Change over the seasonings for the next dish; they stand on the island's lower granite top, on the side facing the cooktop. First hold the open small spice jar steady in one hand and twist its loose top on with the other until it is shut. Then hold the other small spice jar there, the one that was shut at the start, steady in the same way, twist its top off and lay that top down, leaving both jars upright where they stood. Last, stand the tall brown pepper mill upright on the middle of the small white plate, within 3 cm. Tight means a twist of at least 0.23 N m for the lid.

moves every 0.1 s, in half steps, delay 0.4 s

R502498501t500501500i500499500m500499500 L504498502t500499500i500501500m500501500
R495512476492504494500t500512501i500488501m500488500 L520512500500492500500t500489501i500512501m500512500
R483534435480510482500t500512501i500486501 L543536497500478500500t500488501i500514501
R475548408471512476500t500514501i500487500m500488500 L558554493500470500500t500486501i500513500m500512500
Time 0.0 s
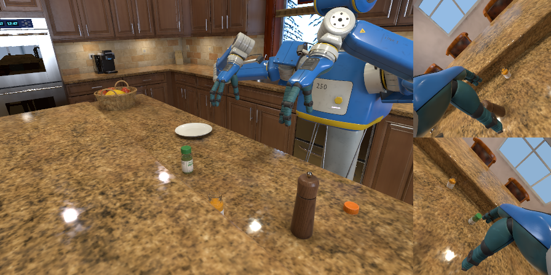C523 R517559485500600500425500434096t515488623i521606624m504606625e518546575 L555548400500600500575500566096t515512623i521394624m504394625e646533390

R473554398467512476500t500505500i499500500m500499500 L563560491500466500500t500488500i500510500m500512500
R475554399464514477500t500510501i500495501m500496500e510576452 L565558492500466500500t500495500i500503500m500502500
R476554402464514477500t500504500i500496500m500495500e517578453 L566556494500468500500t500485499i500510500m500505499e548504495
R475554403464514477500i500497500m500495500e521574453 L563556495500468500500t500496500i500503500m500502500e548494495
R477556404463514479500t500498500i500502500m500499500e526572450 L561556496500468500500t501485499i500510500m500508500e540500498
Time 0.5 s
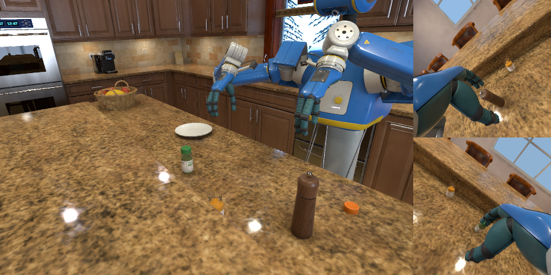C523 R512569467515597481420501440074t515503625i521591625m504593625e518557567 L566559399500600500561500579069t515495625i521412625m504410625e655538388

R475556403462516481500t500511500i500494500m500496500e532572448 L558560497501468498500t500504500i500497500m500502500e535498500
R473556403462516481500t500499500i500501500m500499500e536568444 L554562496501468498500e529504500
R474558401460514482500t500510499i500494499m500496499 L551566494500466500500i500495500m500499500e523520502
R476558402459514484500t500495500i500501500m500499500 L547568497500466500500e517524501
R476558402459516484500t500496500 L545570498500468500500e513510501
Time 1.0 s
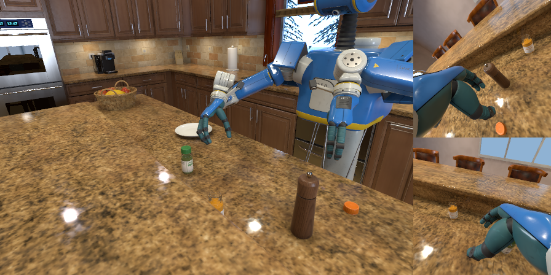C523 R505583439529581449413501451064t515509625i521587626m504588625e523577553 L583575398500600500534500594048t516483624i521421626m504417625e667539387

R476558402461516485500t500494500i500502500 L543572497500468500500t500501500e510518502
R485552406463514486500 L538570497500468500500e503532503
R501544415465514489500 L529568500500470500500e495530502
R506530442475512493500 L517548501501480498500e491516500
R505510474 L508518501
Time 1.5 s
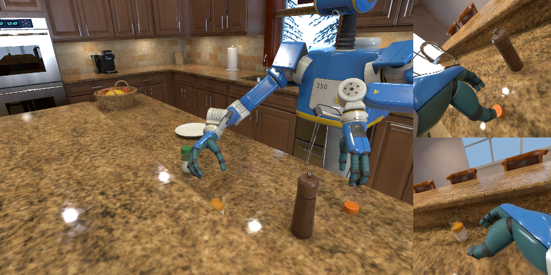C523 R498599410533552421407501462063t515508625i521586626m504586625e535591535 L595595396500600500503500600059t515490624i521416626m504416625e673543388

L503500503500498500500
hold
hold
hold
L499496502
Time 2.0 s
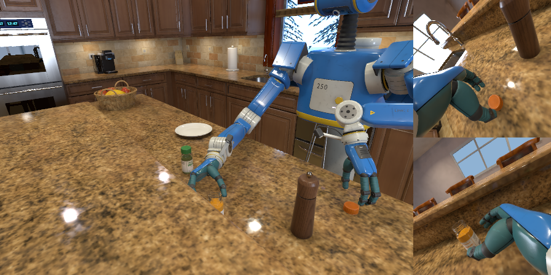C523 R499605396529535411405500469064t515508625i521586625m504586625e543594523 L599606396500600500488500599060t515491624i521416626m504416625e672547388

R498494504 L498494504
L500494504
hold
L501496503
hold
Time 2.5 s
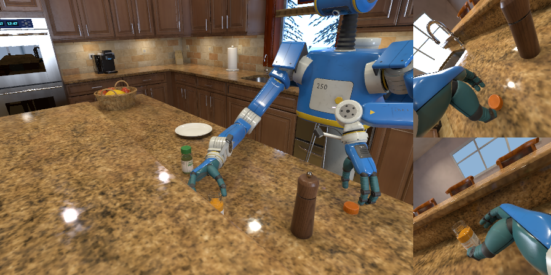C523 R498605397529535411405500469064t515508625i521586625m504586625e543594523 L599605396500600500488500599060t515491624i521416626m504416625e672547388

R504498495498500499500 L501504503
R511510470 L499530502498500499500
R517518446t500506500i500493500m500493500 L500554500t500492500i500507500m500507500
R517518448t500511500i500488500m500488500 L501552498t500487500i500512500m500512500
R512512464t500511500i500488500m500488500 L501536498t500488500i500512500m500512500
R507504485t500510500i500488500m500488500 L501514503t500490500i500513500m500512500
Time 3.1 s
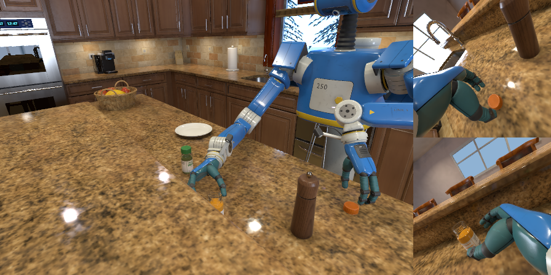C523 R499606394529534411405500469064t515508625i521586625m504586625e544593520 L599608396500600500488500599060t515491624i521416626m504416625e672549388

Rt500510500i500494500m500495500 Lt500491500i500506500m500507500
Rt500500499i500499500m500499500 Lt500501500i500501500m500499500
Rt501512497i500493498m500496498 Lt501488497i500508497m500502498
Rt502523494i500484496m500492497 Lt502477493i499516495m500507497
Rt503531491i499480494m500490496 Lt503470490i499520494m500510497
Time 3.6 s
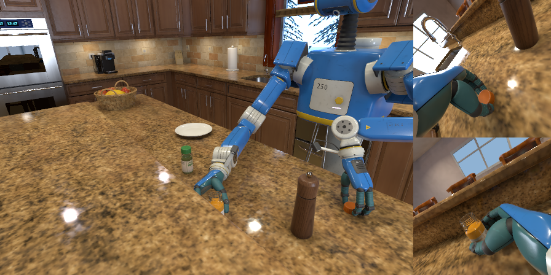C523 R502609385529534411405500469038t515519625i521572626m504572626e546589511 L599617396500600500488500599033t515479625i521430626m504430626e671553389

Ri499481494 Lt502475492i499517495m500508497
R506492507498498499500t503531491i499479494m500488497 L501488503t502475492i499519494m501510497
R521478516498494499500 L498458504
R542468530500488500500 L492424507e490458493
R566476545499480502500 L478404514500498500500e467430492
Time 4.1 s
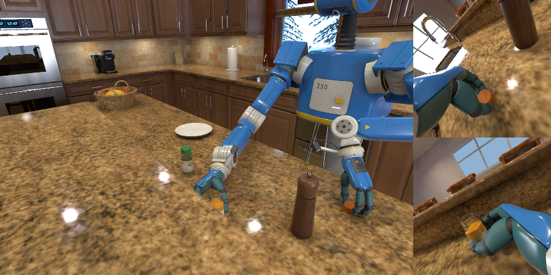C523 R502610385529534411405500469036t515520624i521570625m504571625e546589512 L599617396500600500488500599030t515476624i521431625m504430625e671553389

R584490557499474502500 L462396522500496500500e444414493
R591498560500472500500t502532490 L453394527t503473491i499519494e436404502
R594498559499472497500 L448400529501498498500t503471491i499520494m500510497e434398510
R596496560499472497500 L437418533500496500500i499521494m500511497e424406519
R596498560500470500500 L426442539500496500500t503471490e411420528
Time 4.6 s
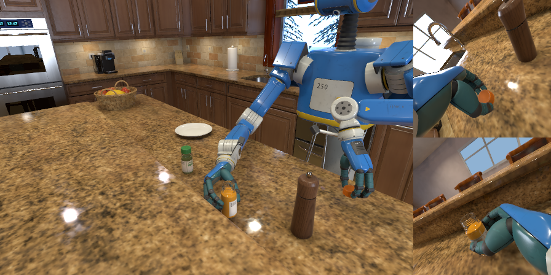C523 R515605394541534415410499456036t515520624i520570625m503570625e544596525 L594598398500600500486500599030t515477624i521431625m504431625e665539387

R597498558500470500500 L412468546t503470490e396428541
R591500556498472499500 L401488550500498500500e389440553
R577502548498476499500 L399500549500496500500e390474554
R560504538500480500500 L406512548500496500500e399492555
R534512522 L437536533499498502500e426504544
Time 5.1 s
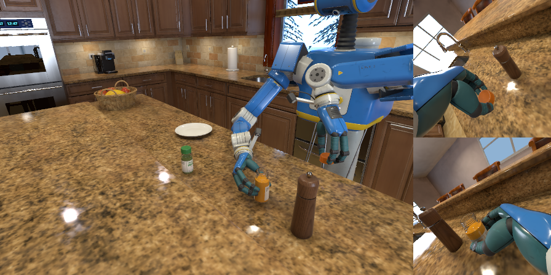C523 R542606410561534428424500435035t515520624i520570625m503571626e541598543 L576580407500600500484500599030t515477624i522432626m504431625e643515394

R512516508 L469548515499498502500e457518522
R507510499 L494534504
L503510499
R504498500
hold
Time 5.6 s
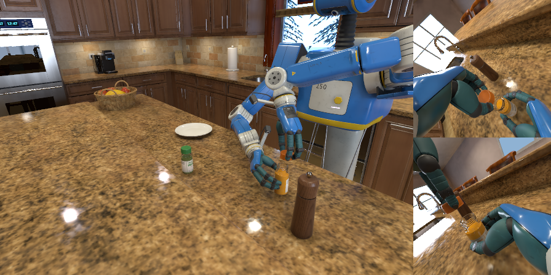C523 R554609418570534437433500426035t515520624i520570625m503571626e539597550 L555586417501600500480501598030t515477624i522432626m504431625e621513406

hold
L502498501
L504498500
hold
hold
hold
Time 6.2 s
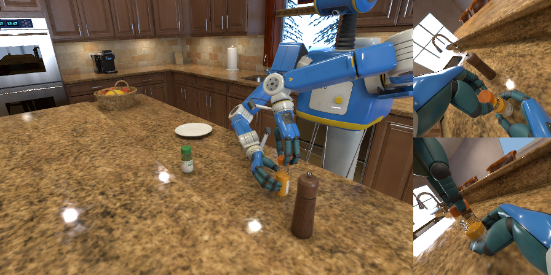C523 R554609418570534437433499426035t515520624i520570625m503571626e539597550 L555588417501600500481500598030t515477624i522432626m504431625e620514406

L501502503499500502500
L500506504
L500510504
L501512503
L502512501
L502512501
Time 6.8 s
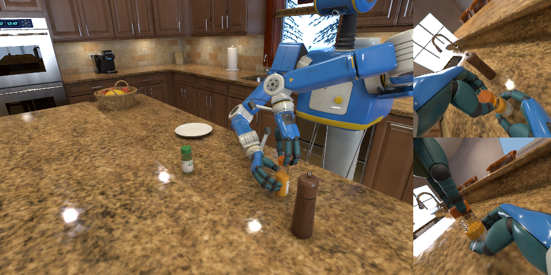C523 R554609418570534437433500426035t515520624i520570625m503571626e539597550 L555589417500600500481500598030t515477624i522432626m504431625e620514406

L502514501
L502520501
L503518499
hold
hold
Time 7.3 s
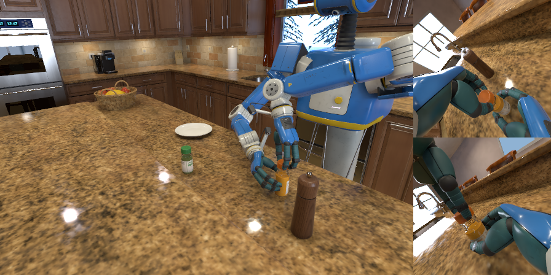C523 R554609418570534437433499426035t515520624i520570625m503571626e539597550 L555592418499600500480500598030t515476624i522432626m504431625e619516406

L504500500500506500500
L503500499500540500500
L502500501500578500500
L504500500500594500500
L504500500500598500500t504470490i498521493m501511496
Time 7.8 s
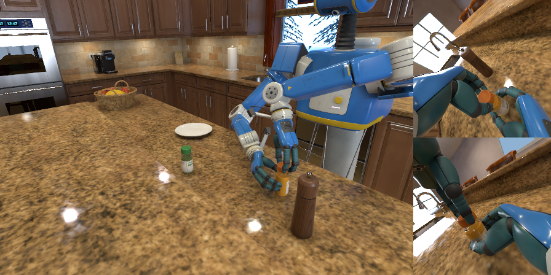C523 R555609418570534437433500426035t515520624i520570625m503571626e539597549 L555595418500600499482500598030t515477624i522432626m504431625e619518405

L502502501500600500500
L502500501503600499500
L504500502503600499500
L504500502500600500500
L505502502500600500500
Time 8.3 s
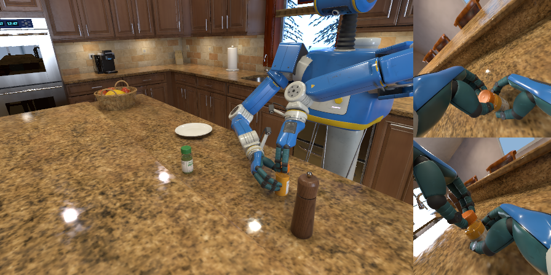C523 R554609418570534437433499426035t515520624i520570626m503571626e539597550 L555595418500600499560501580030t517477624i521432626m504432625e636515396

L505500504504594500500t501469490m501509497
L502498505516578498500
L501498507521570496500
L504500506512586497500
L506502501496612505500
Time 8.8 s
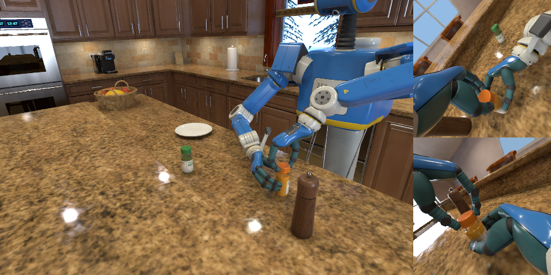C523 R555609418570534437433499426035t515520624i521570625m504570626e539597550 L555595418501600500600499501030t517477624i521432626m504432625e652515392

L503502497488628512500
L503502499493622510500
L502502501498608504500
L500502500500600500500
L501500498498598499500
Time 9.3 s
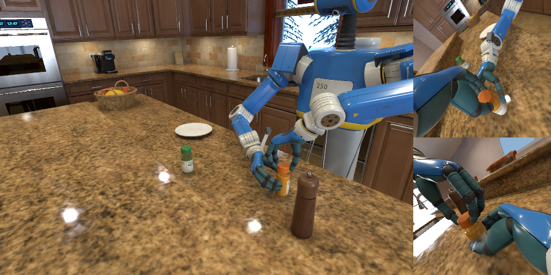C523 R555609418570534437433499426035t515519624i521569625m504570626e539597550 L556595418501600500564499423030t516477624i521432626m504432625e648532390

L501500498498598499500t501470490
L500500500496598498500
L500500500496598498500
L501500498496598498500
L501500498496598498500
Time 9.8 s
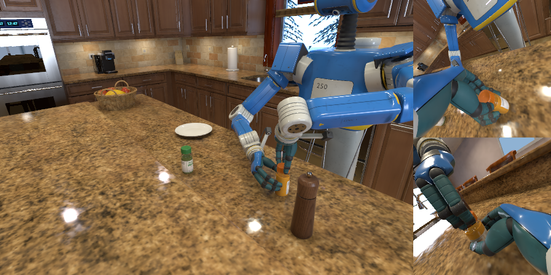C523 R555609418570534437433500426035t515519624i520569625m504570626e539597550 L556595418499600501474501403030t516477624i521432626m504432625e626540398

L501500498496590498500
L500498500496580500500
L501498498496566500500
L502500496498552499500t497469490
L501500498498540499500
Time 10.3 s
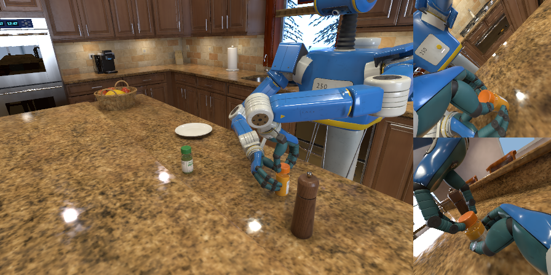C523 R554609418570534437433500426035t515519624i520570625m504570626e539597550 L556595418500600501408500460030t517477624i521432626m504432625e611538410

L501498498497532501500t494470490
L501498498497520501500
Lt492470489
L503498499499504502500
Rt499533490m501490497
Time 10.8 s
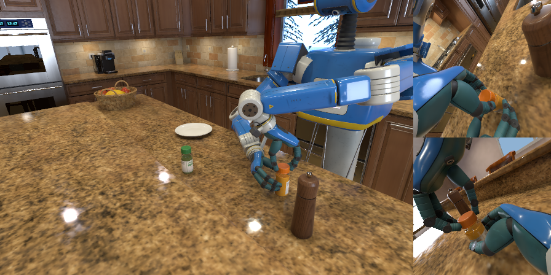C523 R554610418569534436433499426035t516519625i520569625m503569625e540598549 L555595418500600500400500504029t521477624i520431626m504433625e609533412

hold
Lt493474492i500518495m501507498e497496503
Lt496489498i500508498m501503499
L501496498498502499500t500501500i500499500m500499500
Lt500503500i500497500m500497500
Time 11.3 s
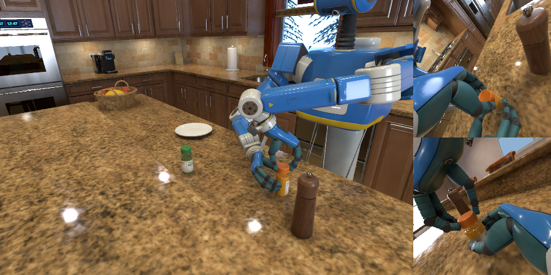C523 R554610418569534436432499426035t517519625i520569625m504569625e540598550 L555595418500600500400500507030t520477624i520432626m504433625e609533412

L502496501500502500500t500504500i500495500m500495500
Lt498512500i500486500m500488500
L502494501t496512500i500487500m500486500
L503472499t496508500e498470505
R501496498501500498500 L502444501e498442510
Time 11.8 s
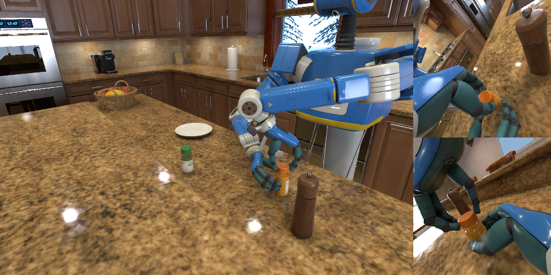C523 R554610418570534437433500426035t515519625i521569625m504570625e539598550 L555595417500600500400500508036t520480625i520428626m504429625e608532412

R487484490501504498500 L502442501500486500500t498500500i501499500e498454510
R470472480500510500500 L500458500500468500500e496478509
R445474462500516500500 L498476495500452500500e495494506
R422486450500522500500 L497488492500442500500e499506502
R412494443499526502500 L497492492500436500500e502514496
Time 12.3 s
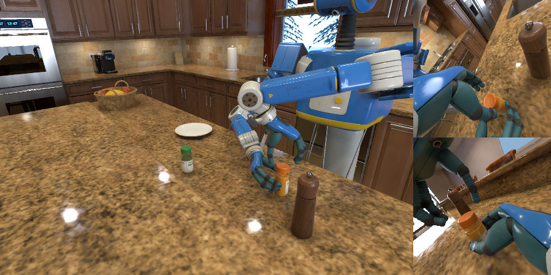C523 R553609417569534437432501426035t514519624i521569625m504570625e539597549 L555587418500600500400500504061t516491625i521416626m504416625e609524413

R412498443499528502500 L498494495500436500500e508512493
R412498443500528500500 L500492496500436500500
R413496444500528500500 L500492496499436502500
R412496443499528502500t504532491m501488496 L498492495501436503500
R413498444499528502500 L498492495502438501500e523502478
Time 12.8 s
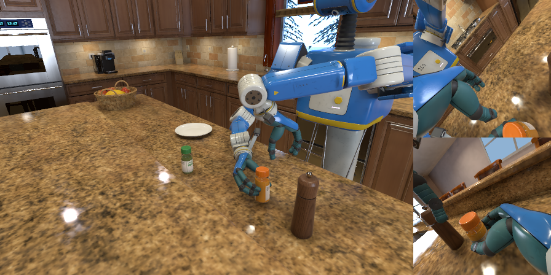C523 R532606404555534424419500441035t512520624i521569625m504571625e541597536 L553583416501600499412500452060t515491625i521415626m504415625e609524412

R424500451500524500500 L498492495500438500500e533498475
R439504460500520500500t505532490 L499492497500436500500e539494471
R466508478501514503500 L499492497500436500500
R489514495 L497490497499438502500
R498510504 L500492500499458502500
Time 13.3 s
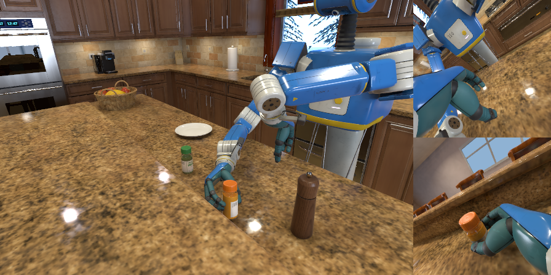C523 R507607388536534413408501462035t512519624i521569625m504571625e543590517 L552582414500600499455500411060t515491625i521415626m504415625e617524406

hold
L501498503502498501500
hold
Rt503528493i499483495m500491497 L499498502
Rt500512498i500493498m500496499
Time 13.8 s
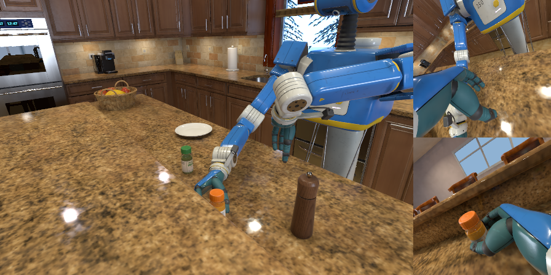C523 R502609385531534411406500467035t515520624i521569625m505570625e545587511 L552580413500600499497499400060t515491625i521415626m504415625e626523399

R502500505501500498500t499499500i500501500m500501500
Rt499497500i500503500m500503500
Rt499496500i500504500m500505500
R500496504t499488499i500514500m500513500
R500492504t500489499i500514500m500513500
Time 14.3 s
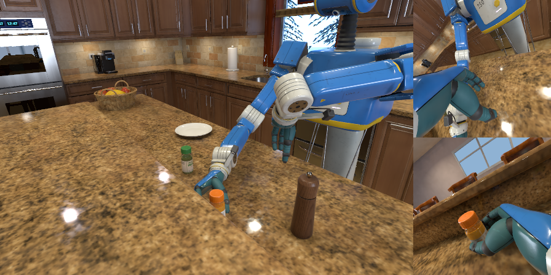C523 R502610385531534411406500467038t516518625i521571626m504571625e545588511 L551581413500600500496500400060t515491625i521415626m504415625e626523399

R496476524t500493500 L491484491500488500500
R490452552t501499500 L479466478500472500500e495504502
R498432574498496499500 L473458473500464500500
R513420583498488499500t500501500 L473458473500462500500
R527416587500484500500e466504586 L470456474500464500500
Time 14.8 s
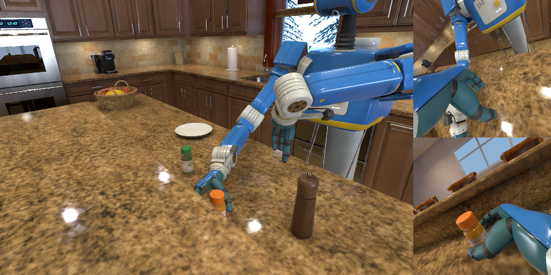C523 R501608387531535411405501467064t515506624i521586626m504585625e544589514 L550580412500600500500500400060t515491625i521415626m504415625e626523399

R533414587500482500500 L471456472498464499500e490498509
R544422583498480499500 L472458470498462499500
R553432576498480499500 L473460468500462500500
R567456547500480500500 L472458470499464502500
R579480509500480500500 L473458473499466502500
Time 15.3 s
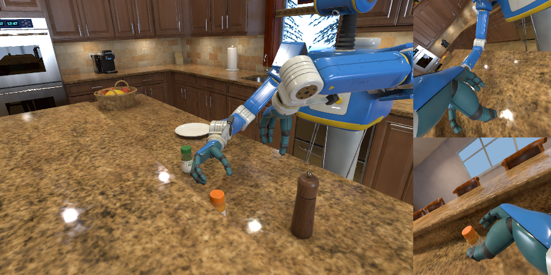C523 R505588408539534414409501459065t515507624i521587626m504586625e537593536 L542569403501600500533500406060t515491625i521415626m504415625e625521400

R575492455500482500500 L485472480499476502500
R558496410500482500500 L496488489
R534496423500488500500
R514498469 L503500499500500500500
hold
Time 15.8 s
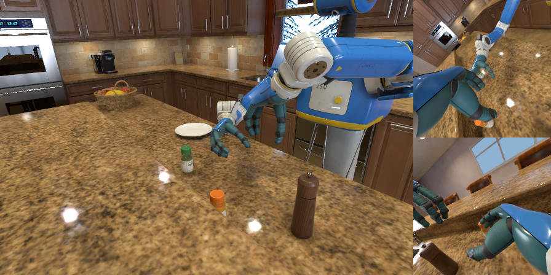C523 R523579415552534422417501444065t515507624i521587626m504586625e534591543 L535559396500600500561500421060t515491625i521415626m504415625e623518403

hold
hold
hold
hold
L504498502
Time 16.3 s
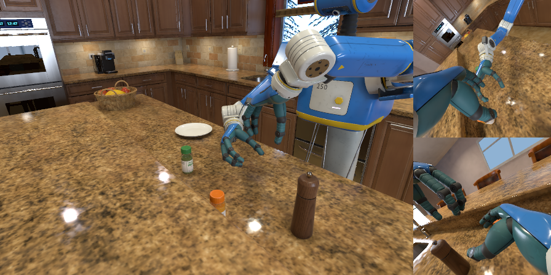C523 R527579405557534425420501440065t515507624i521587626m504586625e534589535 L535559395500600500562500421060t515491625i521415626m504415625e623518403

hold
hold
hold
hold
B500498500
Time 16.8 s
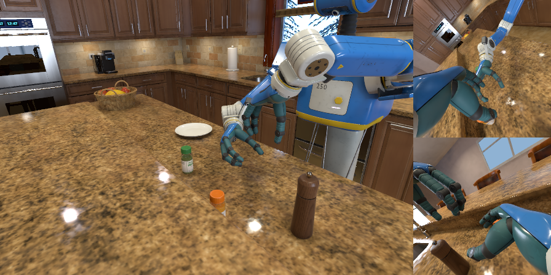C523 R527579406557534425420501440065t515507624i521587626m504586625e534589535 L535559395500600500561500421060t515491625i521415626m504415625e623518403

B501491498
B502479496
B502467494
B503456492
B504448491
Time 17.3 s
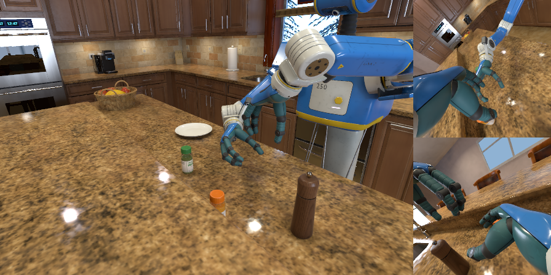C523 R526579406556535425420501440065t515507624i521587626m504586625e533589536 L534559396500600501561501421060t515491625i521415626m504415625e621518404

B504441490
B504438489
B504436488
L507498498 B504437488
B504441489
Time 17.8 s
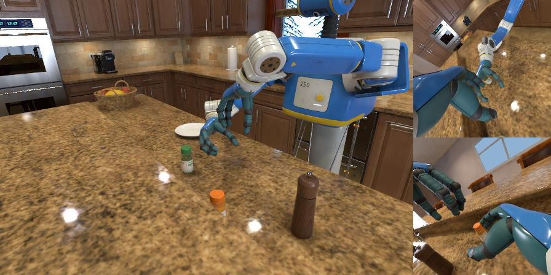C523 R504579429554534423418501443065t515507624i521587626m504586625e515589558 L512559418500600500559500419060t515491625i521415626m504415625e600518423

B503448490
B503456492
B502466494
B502477495
B501489497
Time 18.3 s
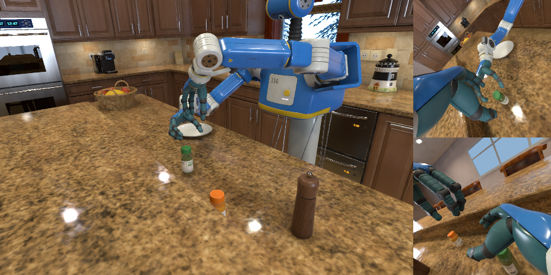C523 R477579459551534421416501446065t515507624i521587626m504586625e494589587 L484559448500600500555500417060t515491625i521415626m504415625e573518448

hold
hold
hold
hold
hold
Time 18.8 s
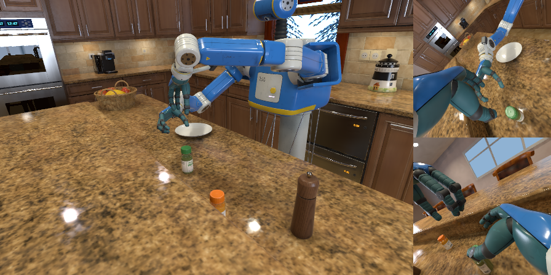C523 R468579469550534420415501448065t515507624i521587626m504586625e488589596 L475559458500600500554500416060t515491625i521415626m504415625e565518456

hold
hold
hold
hold
R505548498 L507548498
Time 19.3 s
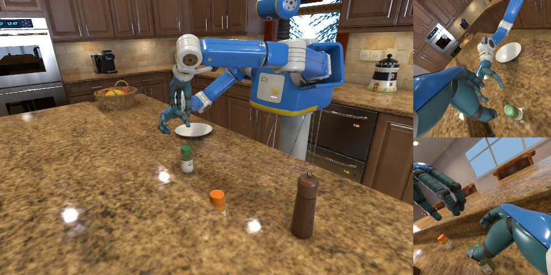C523 R469579468549534420415501448065t515507624i521587626m504586625e487589596 L476559458500600500554500416060t515491625i521415626m504415625e564518456

R506598496499498502500 L508600496
R506622494 L508622494500498500500e508560482
R504612493 L506610496e506552489
R505568498 L506568500e501532496
R503518503 L505520504
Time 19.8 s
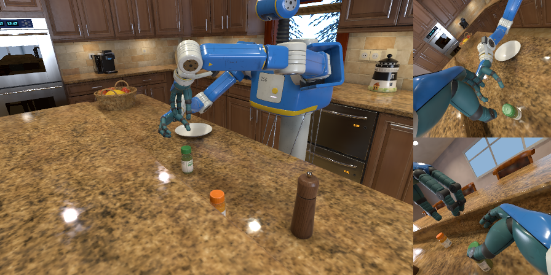C523 R470589468550534420415500447065t515507624i521587626m504586625e490592597 L477570457500600500554500416060t515491625i521415626m504415625e566524454

R502496505
hold
hold
hold
L500496500
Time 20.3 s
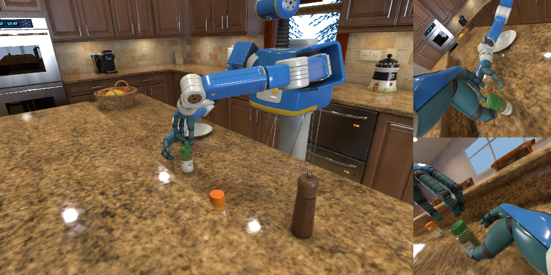C523 R470605467550534420415500447065t515507624i521587626m504586625e493595597 L477586456500600500555500416060t515491625i521415626m504415625e567530452

hold
hold
hold
hold
R519508475 L501524503
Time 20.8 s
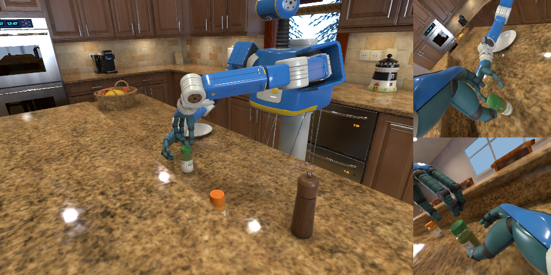C523 R470605467550534420415500447065t515507624i521587626m504586625e492595597 L477585456500600500555500416060t515491625i521415626m504415625e567530452

R535518453t500507500i500495500m500494500 L501548503t500495500i500505500m500506501
R535518453t500513500i500489500m500488500 L502548501t500489500i500511500m500512501
R524514466t500512500i500489500m500488500 L503532499t500489500i500512500m500512500
R514504484t500511500i500488500m500488500 L503516503t500489500i500512500m500513500
Rt500509500i500489500m500490500 Lt500490500i500507500m500506500
Rt500497500i500494500m500501500 Lt500497500m500506500
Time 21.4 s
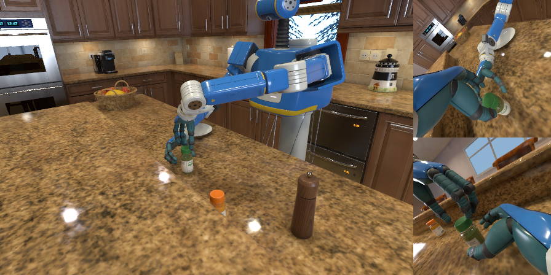C523 R475609459550534421415500447053t515513624i521581626m505580625e496596591 L477593456500600500555500416050t515486625i521421626m504421626e566535453

Rt501509498i500494498m500497498 Lt500490497i499508498m501504498
Rt502523494i499488496m500493497 Lt501478493i499516495m501507496
Rt503532490i499482494m500490497 Lt502476493i499516495m500507497
Rm500490497 Lt502478494i499514496
Rt503531491i500479494m500488497 Lm500507498
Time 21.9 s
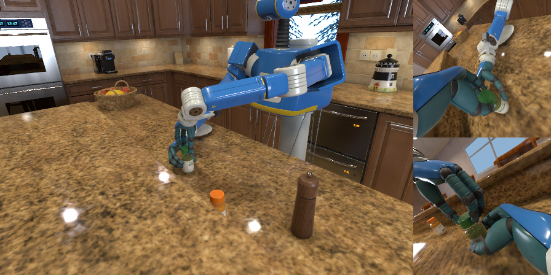C523 R476610457550534420415500447039t515518625i521571626m504572625e497597588 L477596456500600500555500416033t516479625i521430626m504432626e566536452

hold
hold
hold
hold
R503496503
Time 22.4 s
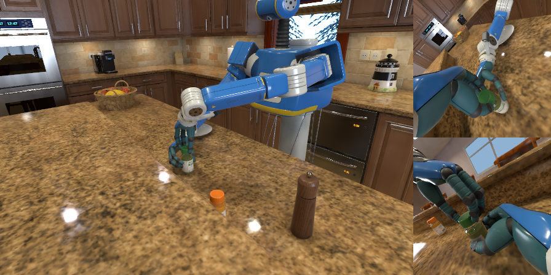C523 R476610457550534420415500447036t515521624i521571625m504572625e497597588 L477596456500600500555500416031t515478624i521431625m504432625e566536453

L503494503
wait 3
L502498501499490502500
L501500503499474502500
R503496503 L504500501500460500500t503476493i500517495m501508497
L504502501500452500500t505473492i499518495m501510497
L502504501500446500500t507470491i499520494m500511496
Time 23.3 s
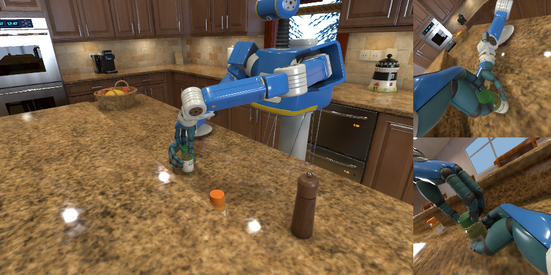C523 R476610457550534421415500447036t515521624i522571625m504572625e497597588 L477596456500600500557500418031t515478624i521431625m504431625e567536452

L502502501500440500500i498519494m500512496
L503504499498428499500t511470490i498518494
L501504496496416501500t515470490
Rt504529491m500486495 L504506493485422501500
L510508489473436499500t517470490
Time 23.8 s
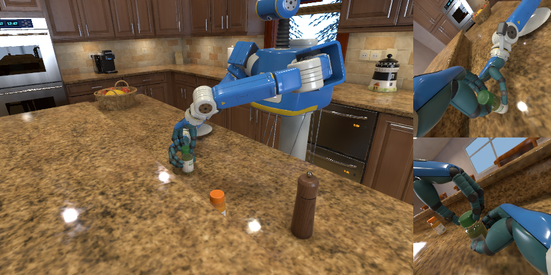C523 R477610457551534421416500446036t514522624i522572626m504573626e496596589 L477596457500600500587500451029t507477624i523434625m504431625e577529446

L509506492480426495500
L503504499506390502500t504471490i497521493m500509496
L496504501521364513500
R500496500500500500500 L498504499513372513500t499472491
L500504500502390505500
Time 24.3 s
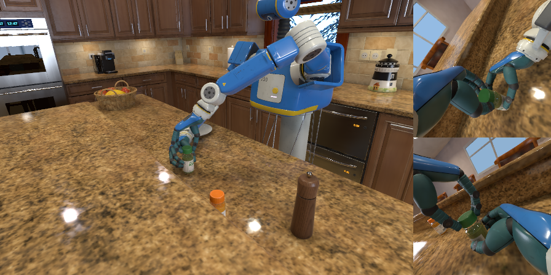C523 R477610457550534421416500446036t514521624i522571626m504572626e497596588 L478596456503599489599499517030t521476624i522430625m504433625e572505456

L500506500498400499500
L500506500499402497500
R502496501 L502504501499402497500
L503504499499400497500
L503504499499402497500t501471491
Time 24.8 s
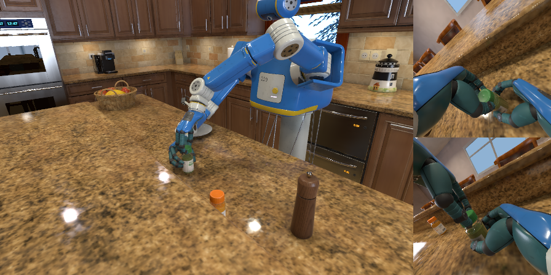C523 R477610457550534421416500446036t515521624i522572626m504572626e496596588 L477596456499600501530499595030t518477624i520431625m503433624e558507466

L504506501499406497500
L505506504499434497500
L505506504498472499500
L506506502500494500500
hold
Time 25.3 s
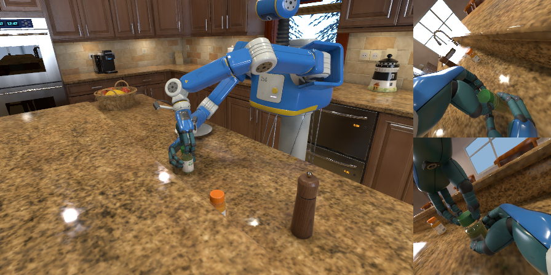C523 R477610457550534421416500446036t515521624i522571626m504572626e496596588 L476596456499600500444499583030t515477624i520431625m502432625e543524480

Lt504475493i500517495m502508498
L504504501t502489498i500507498m501504499
L504502501t500501500i500499500m500499500
L504500501t500503500i499497500m499497500
Lt500504500i499495500m499495500
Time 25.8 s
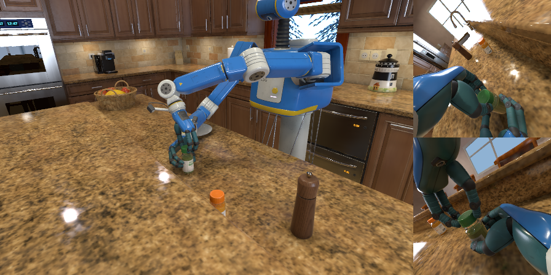C523 R477610457550534421416500446036t515521624i522571626m504572626e496596588 L477596456499600500434499575030t514477624i521431625m503432625e541527483

Lt501506500i500492500m500492500
Li500495500m501494500
L505498504t501502500i501498500m502497500
L506500502
L504498501500514500500
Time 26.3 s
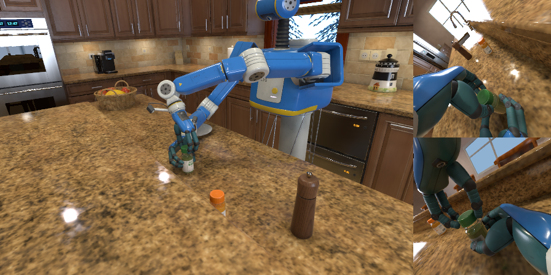C523 R476610457550534421416500446036t515521624i522571626m504572626e497596589 L476596456499600500434500575041t514482624i520425625m502426625e541527483

L504492501500530500500
L504490501500556500500
L504494501500582500500
L504496501500596500500
L505496504500600500500
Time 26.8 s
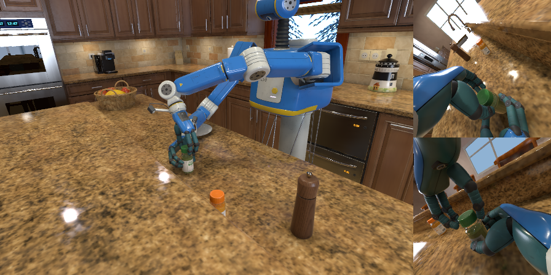C523 R476610457550534421416500446036t515521624i522571626m504572626e497596589 L476596456500600500443500582046t515484624i521423625m504423625e543524481

L505496504502598501500
L503496503502596501500
L504498501502596501500
L506500502502598501500
L506498502502598501500
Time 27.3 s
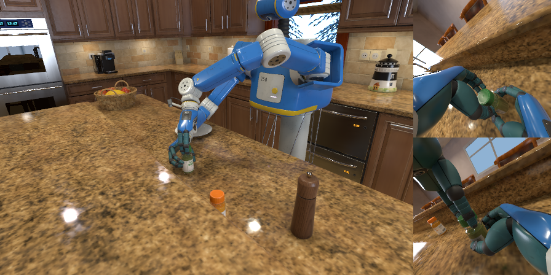C523 R477610457550534421416500446036t515521624i522571626m504572626e497596589 L477596457500600500526500597046t515484624i521423625m504423625e558511465

L504498501502600501500
L502498501502594501500t500496500i500503500m500503500
L501496498501564503500t500487500i500511500m500511500
L501496498501526503500i500511500m500511500
L502498501t501499500i500502500m500499500
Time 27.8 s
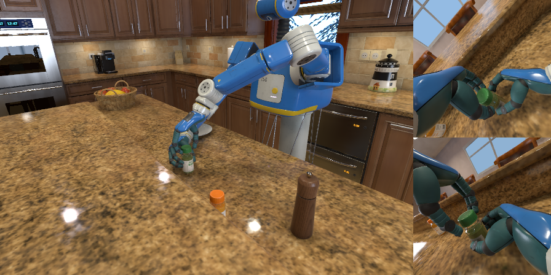C523 R477610457550534421416500446036t515521624i522571626m504572626e497596589 L477596458501600500593500537046t515484624i521423625m504423625e575512451

Lt501492498i499503499m500500499
Lt502479494i499511497m501505498
L501500503t502474492i499516495m501509497
Lt501484496i500512497m500506498
Lt501481495i500515496m500510497
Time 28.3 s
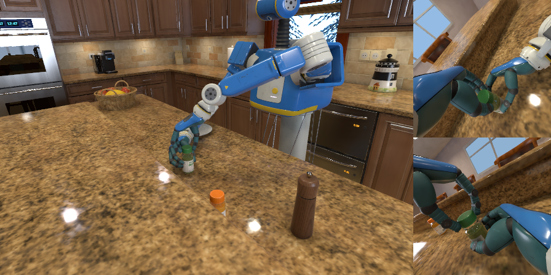C523 R477610457550534421416500446036t515521624i522571626m504572625e497596589 L477595457499600500600501509034t515477624i521429625m504427625e578515448

Lm500509498
L501500503498498499500
L501500503499468497500
L501500503501428498500t502477493i499516496m501509497
L499500502500406500500t503474492i498517495m501510497
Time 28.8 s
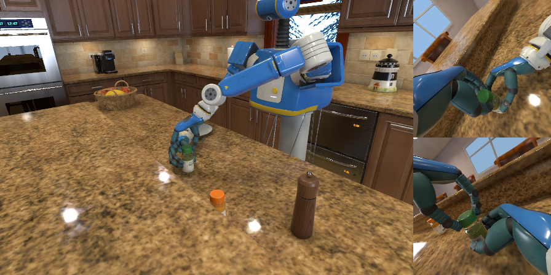C523 R477610457550534421416500446036t515521624i522571626m504572625e497596589 L477596457499600500600501509031t515475624i522430625m504429625e578515448

L499498502497400501500t504471490i498519494m501511496
L500498500497402501500
L501500498498402499500
L501498498498400499500
L501498498498400499500
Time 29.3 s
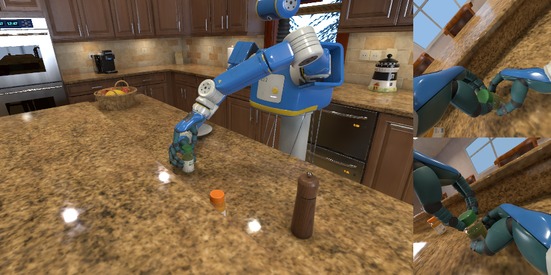C523 R477610457550534421416500446036t515521624i522571626m504572625e497596588 L477596457500600501575500566030t514475624i521430625m504429625e570511454

L503500499500402500500
L502500501500404500500
L504498499498406499500
L504498501498434499500
hold
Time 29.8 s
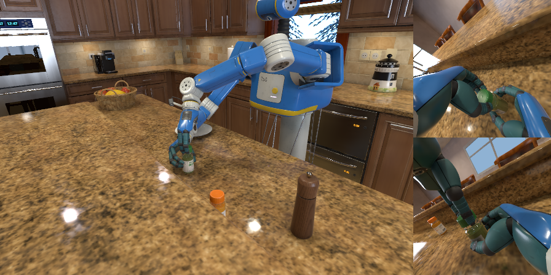C523 R477610457550534421416500446036t515521624i522571626m504572625e497596588 L477596457499600501493499600030t514475624i521431625m504429625e553518467

L506500502500496500500
L506498500
hold
L502488501
L502476501499500497500
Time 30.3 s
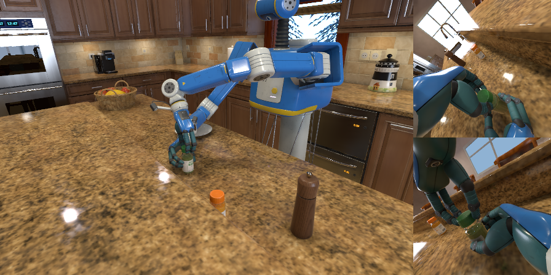C523 R477610457550534421416500446036t515521624i522571625m504572625e497596589 L476596457499600500448500585030t515475624i521430625m504429625e545526476

L504476501
hold
hold
hold
hold
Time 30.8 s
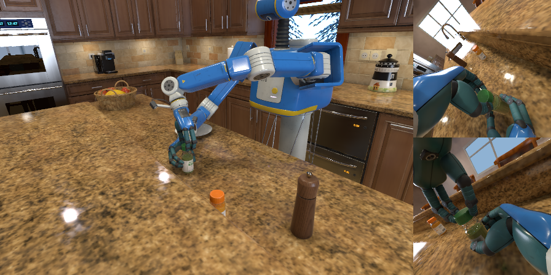C523 R476610457550534421416500446036t515521624i522571625m504572625e497596589 L477593456500600500448501585030t515475624i521430625m504429625e545525476

hold
hold
L504498501
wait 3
L511470493502506501500e509474492
L520448479502516501500e529454472
L544456452499536502500e563446433
L568484426499556502500e596450406
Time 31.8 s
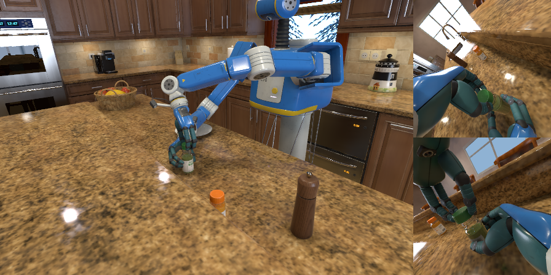C523 R476610457550534421416500446036t515521624i522571625m504572625e497596589 L477593456500600500448501585030t515475624i521430625m504429625e545525476

L575510418502566501500e608466406
L566532430502568501500e600488424
L548566453500566500500e579512442
L527594476500564500500e550536458
L515610486500562500500e533550467
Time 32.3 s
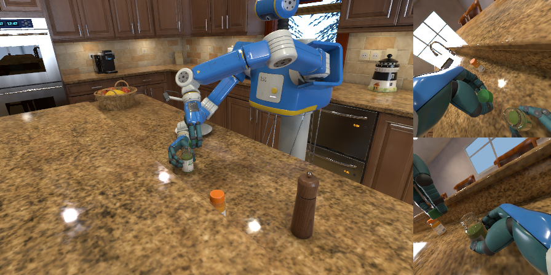C523 R476609457550534421416500446036t515521624i522571625m504571625e497596589 L488587442500600500485500599030t515475624i521430625m504429625e565512458

L510608491500556500500e524554474
L506578494500534500500t502471490m500511497e509544486
L504544499500512500500e499528496
L501516504e496512501
L501502504499500502500
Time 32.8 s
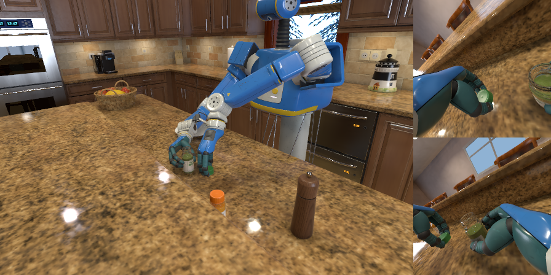C523 R477610457550534421416500446036t515521624i522571625m504571625e497596589 L496612434500600500543500590030t515475624i521430625m504429625e579520447

hold
hold
R501496503t503525493i498483495m501490497 L499498502t502476493i500515496m501509498
R501496504t501510498i499493499m501496499 Lt501491498i500506499m500503499
Rt500499500i501501500m500501500 Lt500501500i500499500m500499500
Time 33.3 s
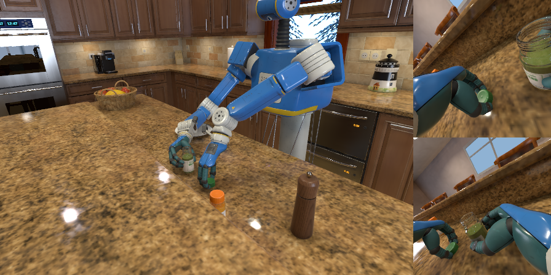C523 R477610457550534421416500446036t515521624i522571625m504571625e497597589 L497617434500600500548500588030t514475624i521431625m503429625e579523446

Rt500497500i501503500m499503500 L501498503t500503500i499497500m500497500
Rt500496500i501505500m499505500 Lt500504500i499495500m500495500
Rt500487500i500515500m500515500 L502492501t501517500i500484500m500486500
R501496503t500486500i500515500m500515500 L505460498t501522500i500479500m501483500
Rt500490500m500510500 L512422489500502500500t501515500i500487500m501487500
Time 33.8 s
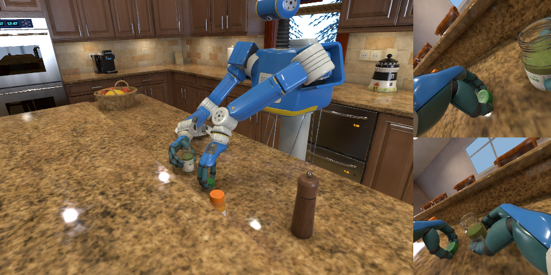C523 R477610458550534421416500446040t515518624i521573626m504573626e496597589 L497617434500600500548500588034t514477624i521428625m503427625e579523446

R501496503t500497500 L536406470500508500500t500505500i500497500m501495500
R501494504 L560408449500514500500t500499500i500502500m501500500e586448485
R494478519 L573414436502516501500m500501500e595454488
R481464536 L574418432502516501500
R466456556e474486546 L576426431501516498500
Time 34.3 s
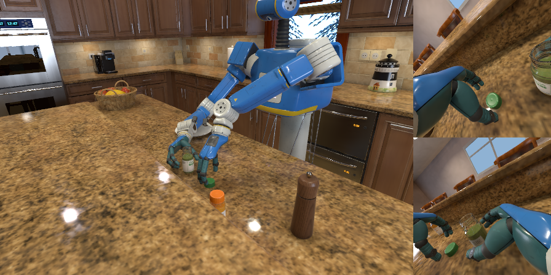C523 R476609458550534421416500446070t515504624i522589626m504589626e496597589 L500605430500600500550500586072t515497624i521409625m504410625e587516444

R455452571500498500500e468478557 L579434430501516498500
R444450582500496500500e463468565 L583444425500516500500
R441452586 L586452422500516500500
R438454589498496499500 L589456419500516500500
R439454587498494499500 L589458420500518500500
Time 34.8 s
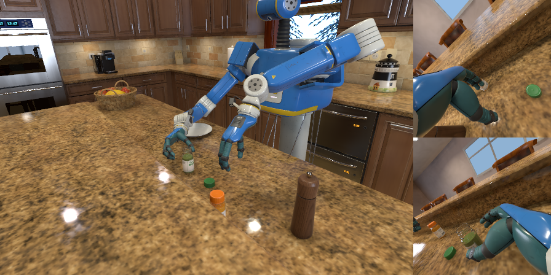C523 R469601468550535421416500446069t515505625i522589626m504589626e491594599 L521584411500600501563499578070t515496624i521411625m504411625e615507442

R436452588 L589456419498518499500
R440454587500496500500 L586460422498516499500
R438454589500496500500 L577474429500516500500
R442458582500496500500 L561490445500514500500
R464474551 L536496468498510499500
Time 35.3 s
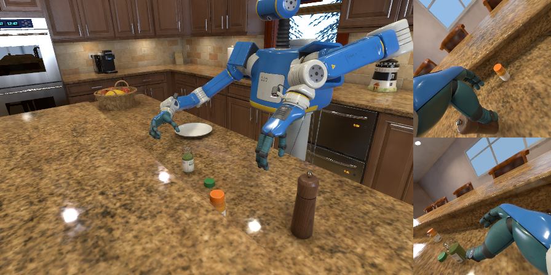C523 R452589492553534422418500443069t515505625i522589626m504589626e484585617 L544573388499600501574500567070t515496624i521411625m504411625e635510445

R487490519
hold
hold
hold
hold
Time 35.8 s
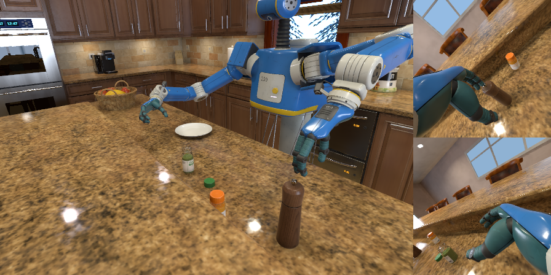C523 R441581508555535424419500441069t515505625i522589626m504589626e483581625 L558570376499600500581500559070t515496624i521411625m504411625e639512445

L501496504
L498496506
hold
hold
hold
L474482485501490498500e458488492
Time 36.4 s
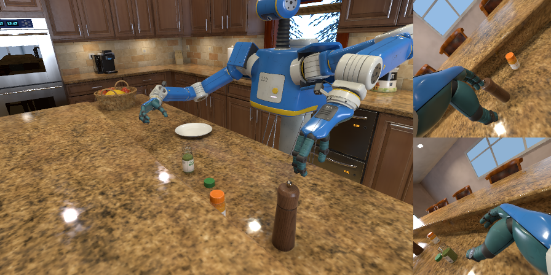C523 R441581508555535424419500441069t515505625i522589626m504589626e483581625 L557570376500600500581500559070t515496624i521411625m504411625e639512445

L446472467501480498500
L431486460498478499500
L435512461498478499500
L461512478
L489502494
hold
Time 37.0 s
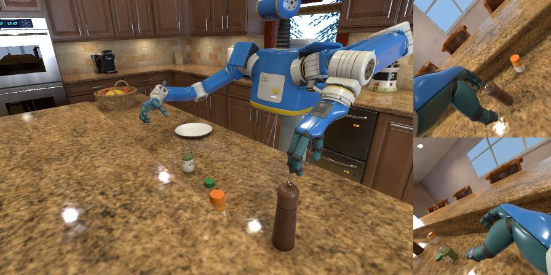C523 R441581508555535424419500442069t515505625i522589626m504589626e483581625 L550567371500600501575499566069t515496624i521411625m504411625e626511442

hold
L501496504500498500500
L499498504
L499520502
L501556503
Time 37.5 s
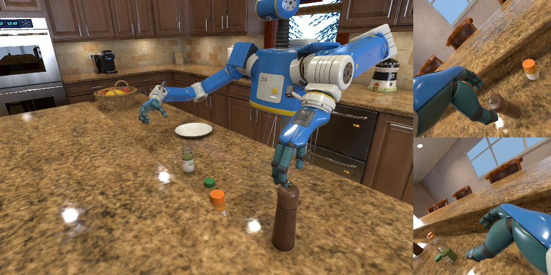C523 R441581508555535424419500441069t515505625i522589626m504589626e483581625 L543569366500600500570500572069t515496624i521411625m504411625e620512441

L501572503t500488500i500512500m500512500
L501560503e489516496
L501534503t500489500i500512500m500512500
L499510504t500490500i500512500m500512500
Lt500491500i500505500m500505500
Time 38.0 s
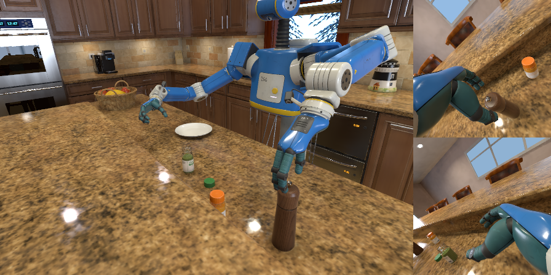C523 R441581508555535424419500442069t515505625i522589626m504589626e483581625 L543577367501600501569499572069t515495624i521412625m504411625e619515440

Lt500503500i500499500
Lt501490498i500508498m500503498
Lt502478495i499516496m500508497
Lt503468491i499521494m500510497
Lt503470491
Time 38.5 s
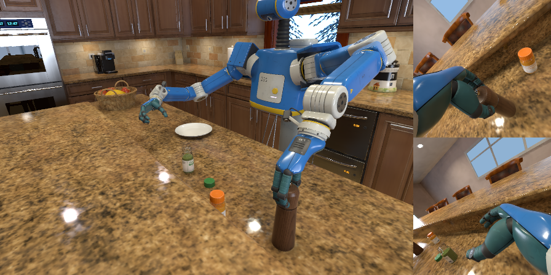C523 R441581508555535424419500441069t515505625i522589626m504589626e483581625 L543584367500600500569499572042t515483625i521425626m504427626e618516440

L497478514499504502500t503469491i499522494m501511497
L492450531499508502500m501512497
L482436559500516500500
L471444591500528500500
L463456614500534500500
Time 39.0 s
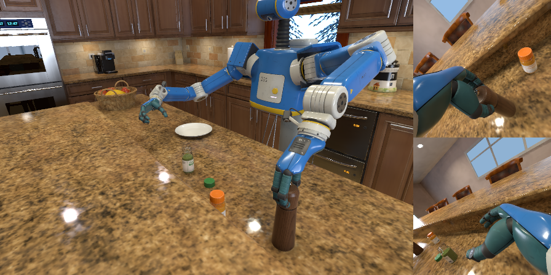C523 R441581507555535424419500441069t515505625i522589626m504589626e483581625 L542583367500600501570500572038t515481624i521427625m504428625e619516440

L460466622500536500500e520480509
L459474621500536500500e510480508
L459482621500536500500e502486505
L459488621503536499500e495490502
L459492621503536499500e489494501
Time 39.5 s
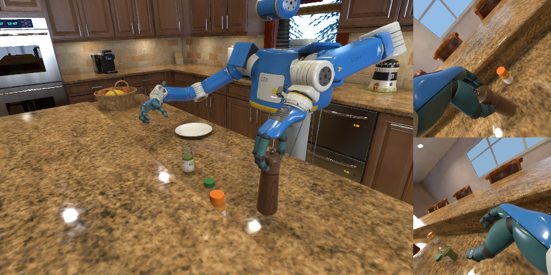C523 R441581508555535424419500441069t515505625i522589626m504589626e483581625 L534571391500600500585500552038t515481624i521427625m504429625e627509443

L458494623502536501500e481492500
L458496623500536500500e473492499
L458496623500536500500e465492498
L460496622502536501500e458492498
L460496622502536501500e452492498
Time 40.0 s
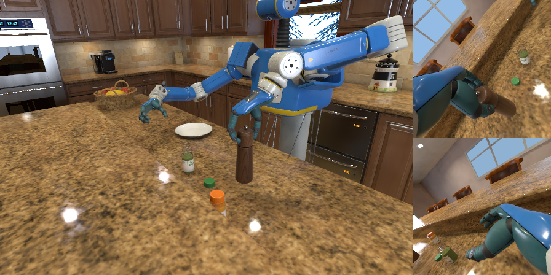C523 R441581507555535424419500441069t515505625i522589626m504589626e483581625 L523569423500600500598500521038t515481624i521427625m504429625e627506444

L459496619502536501500e445492500
L459496619502536501500e438492502
L460496622500536500500e431494504
L460496624500536500500e423496508
L461496620502534501500t501469490e420498513
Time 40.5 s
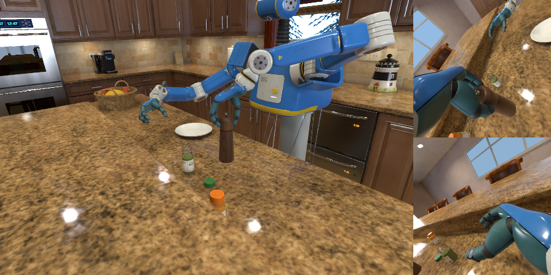C523 R441581508555535424419500441069t515505625i522589626m504589626e483581625 L511569456500600500599500487038t515481624i521427625m504429625e615503444

L459496619502534501500e416500518
L461496620500536500500e412504523
L461496620499536502500e408510528
L460496622501536503500e408512534
R504496501 L459496619502536501500e405516542
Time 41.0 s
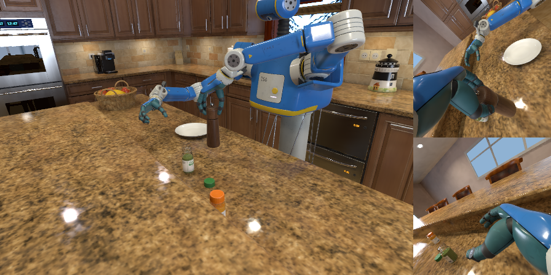C523 R441581508555535424419500442069t515505625i522589626m504589626e483581625 L499569489501600500589499455038t514481624i521428625m504428625e595502447

L462496618502536501500e405522548
L461496620502536501500e407526555
L462498618499534502500e410530564
L462500618499534502500e413532574
L462500618502534501500t504469491e417538582
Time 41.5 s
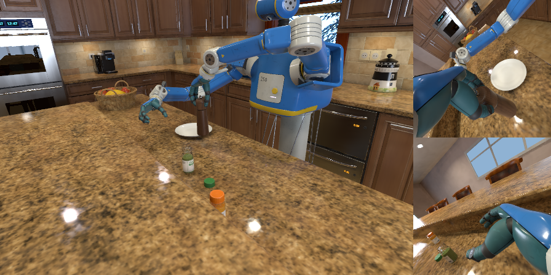C523 R441581508555534424419500442069t515505625i522589626m504589626e483581625 L488569522501600500569499427038t514481624i521428625m504428625e570505457

L468512601502534501500e429546577
L480534569501532503500
L491536537501524503500
L500518513
hold
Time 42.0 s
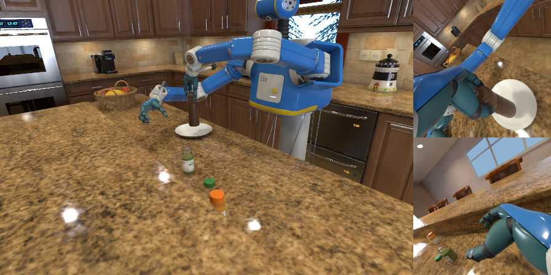C523 R441581508555534424419500441069t515505625i522589626m504589626e483581625 L476571553501600500541499409038t514482624i521428625m504428625e547514478

hold
hold
hold
L503496499
L504496495
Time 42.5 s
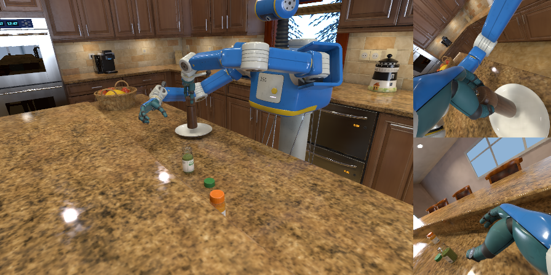C523 R441581508555534424419500441069t515505625i522589626m504589626e483581625 L475576558500600500531500405038t515482624i521428625m504429625e543520482

hold
hold
hold
hold
L510514501
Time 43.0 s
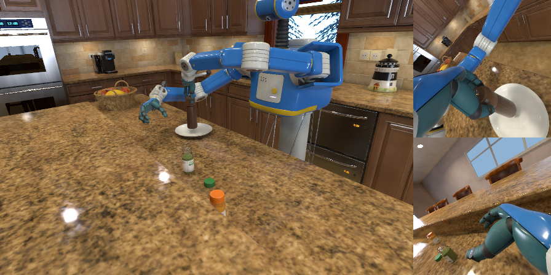C523 R441581508555534424419500441069t515505625i522589626m504589626e483581625 L475576557500600500532500405038t515482624i521428625m504429625e543520482

L518530502498502499500
L515528501
L506516500
L504506499
hold
hold
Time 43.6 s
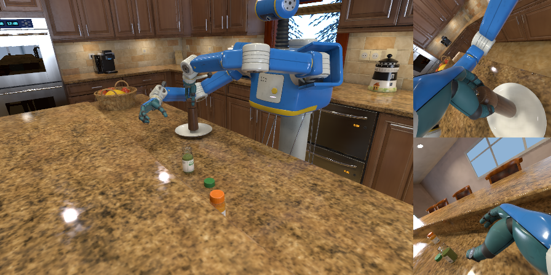C523 R441581508555534424419500441069t515505625i522589626m504589626e483581625 L477581558501600499531499405038t515482624i521428625m504429625e543522481

hold
Lt501484497i500511498m500506498
L503494499501500503500t501500500i500501500m500501500
Lt500502500i500498500m500498500
Lt500503500i500496500m500496500
Lt500508500i500489500m500488500
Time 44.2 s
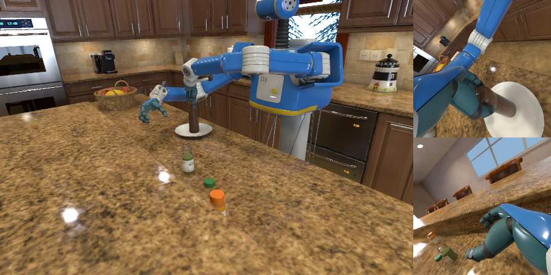C523 R441581508555534424419500441069t515505625i522589626m504589626e483581625 L477583558501600500531499405038t515482624i521428625m504429625e543523481

L504492501t500518500i500481500m500481500
L504468501t500513500i500486500e500482506
L504440499t500506500m500492500e502470505
L503416499e507462504
L504400499e508454509
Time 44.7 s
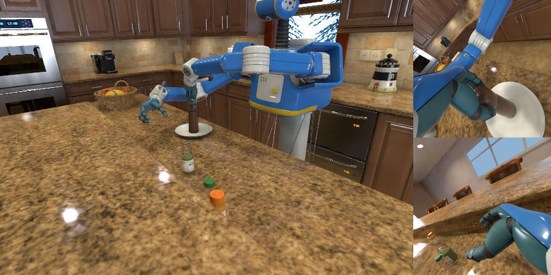C523 R441581508555534424419500441069t515505625i522589626m504589626e483581625 L477582558500600500531500405062t515493625i521415626m504416626e543523480

L504386499e508450513
L504386499e507454517
L504428499
L504472499
L503496499
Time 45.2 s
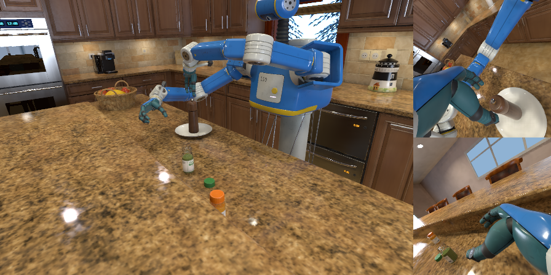C523 R441581508555534424419500441069t515505625i522589626m504589626e483581625 L477559558499600500531500405075t515499624i521408626m504408626e546511482

hold
hold
hold
hold
L506498500
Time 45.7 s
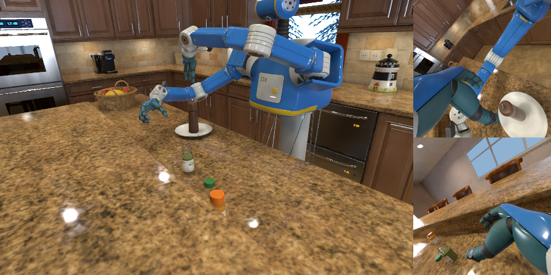C523 R441581508555534424419500441069t515505625i522589626m504589626e483581625 L477550558500600500531500405075t515499624i521408626m504408626e546507483

hold
hold
hold
hold
hold
hold
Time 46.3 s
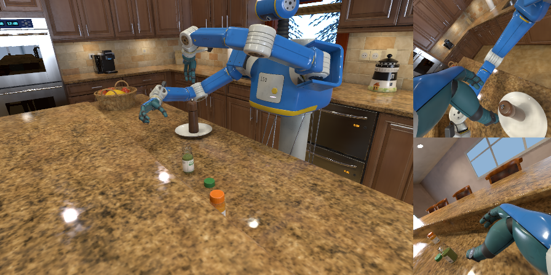C523 R441581508555534424419500441069t515505625i522589626m504589626e483581625 L477550558500600500531500405075t515499624i521408626m504408626e546507483

hold
hold
hold
hold
hold
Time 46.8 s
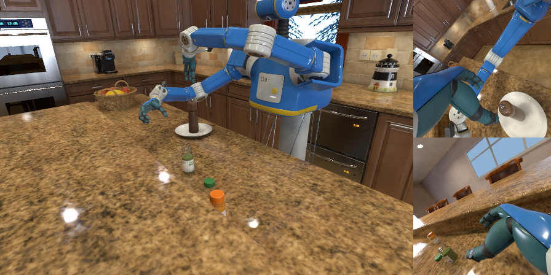C523 R441581508555534424419500441069t515505625i522589626m504589626e483581625 L477550558500600500531500405075t515499624i521408626m504408626e546507483

hold
hold
hold
hold
hold
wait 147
done
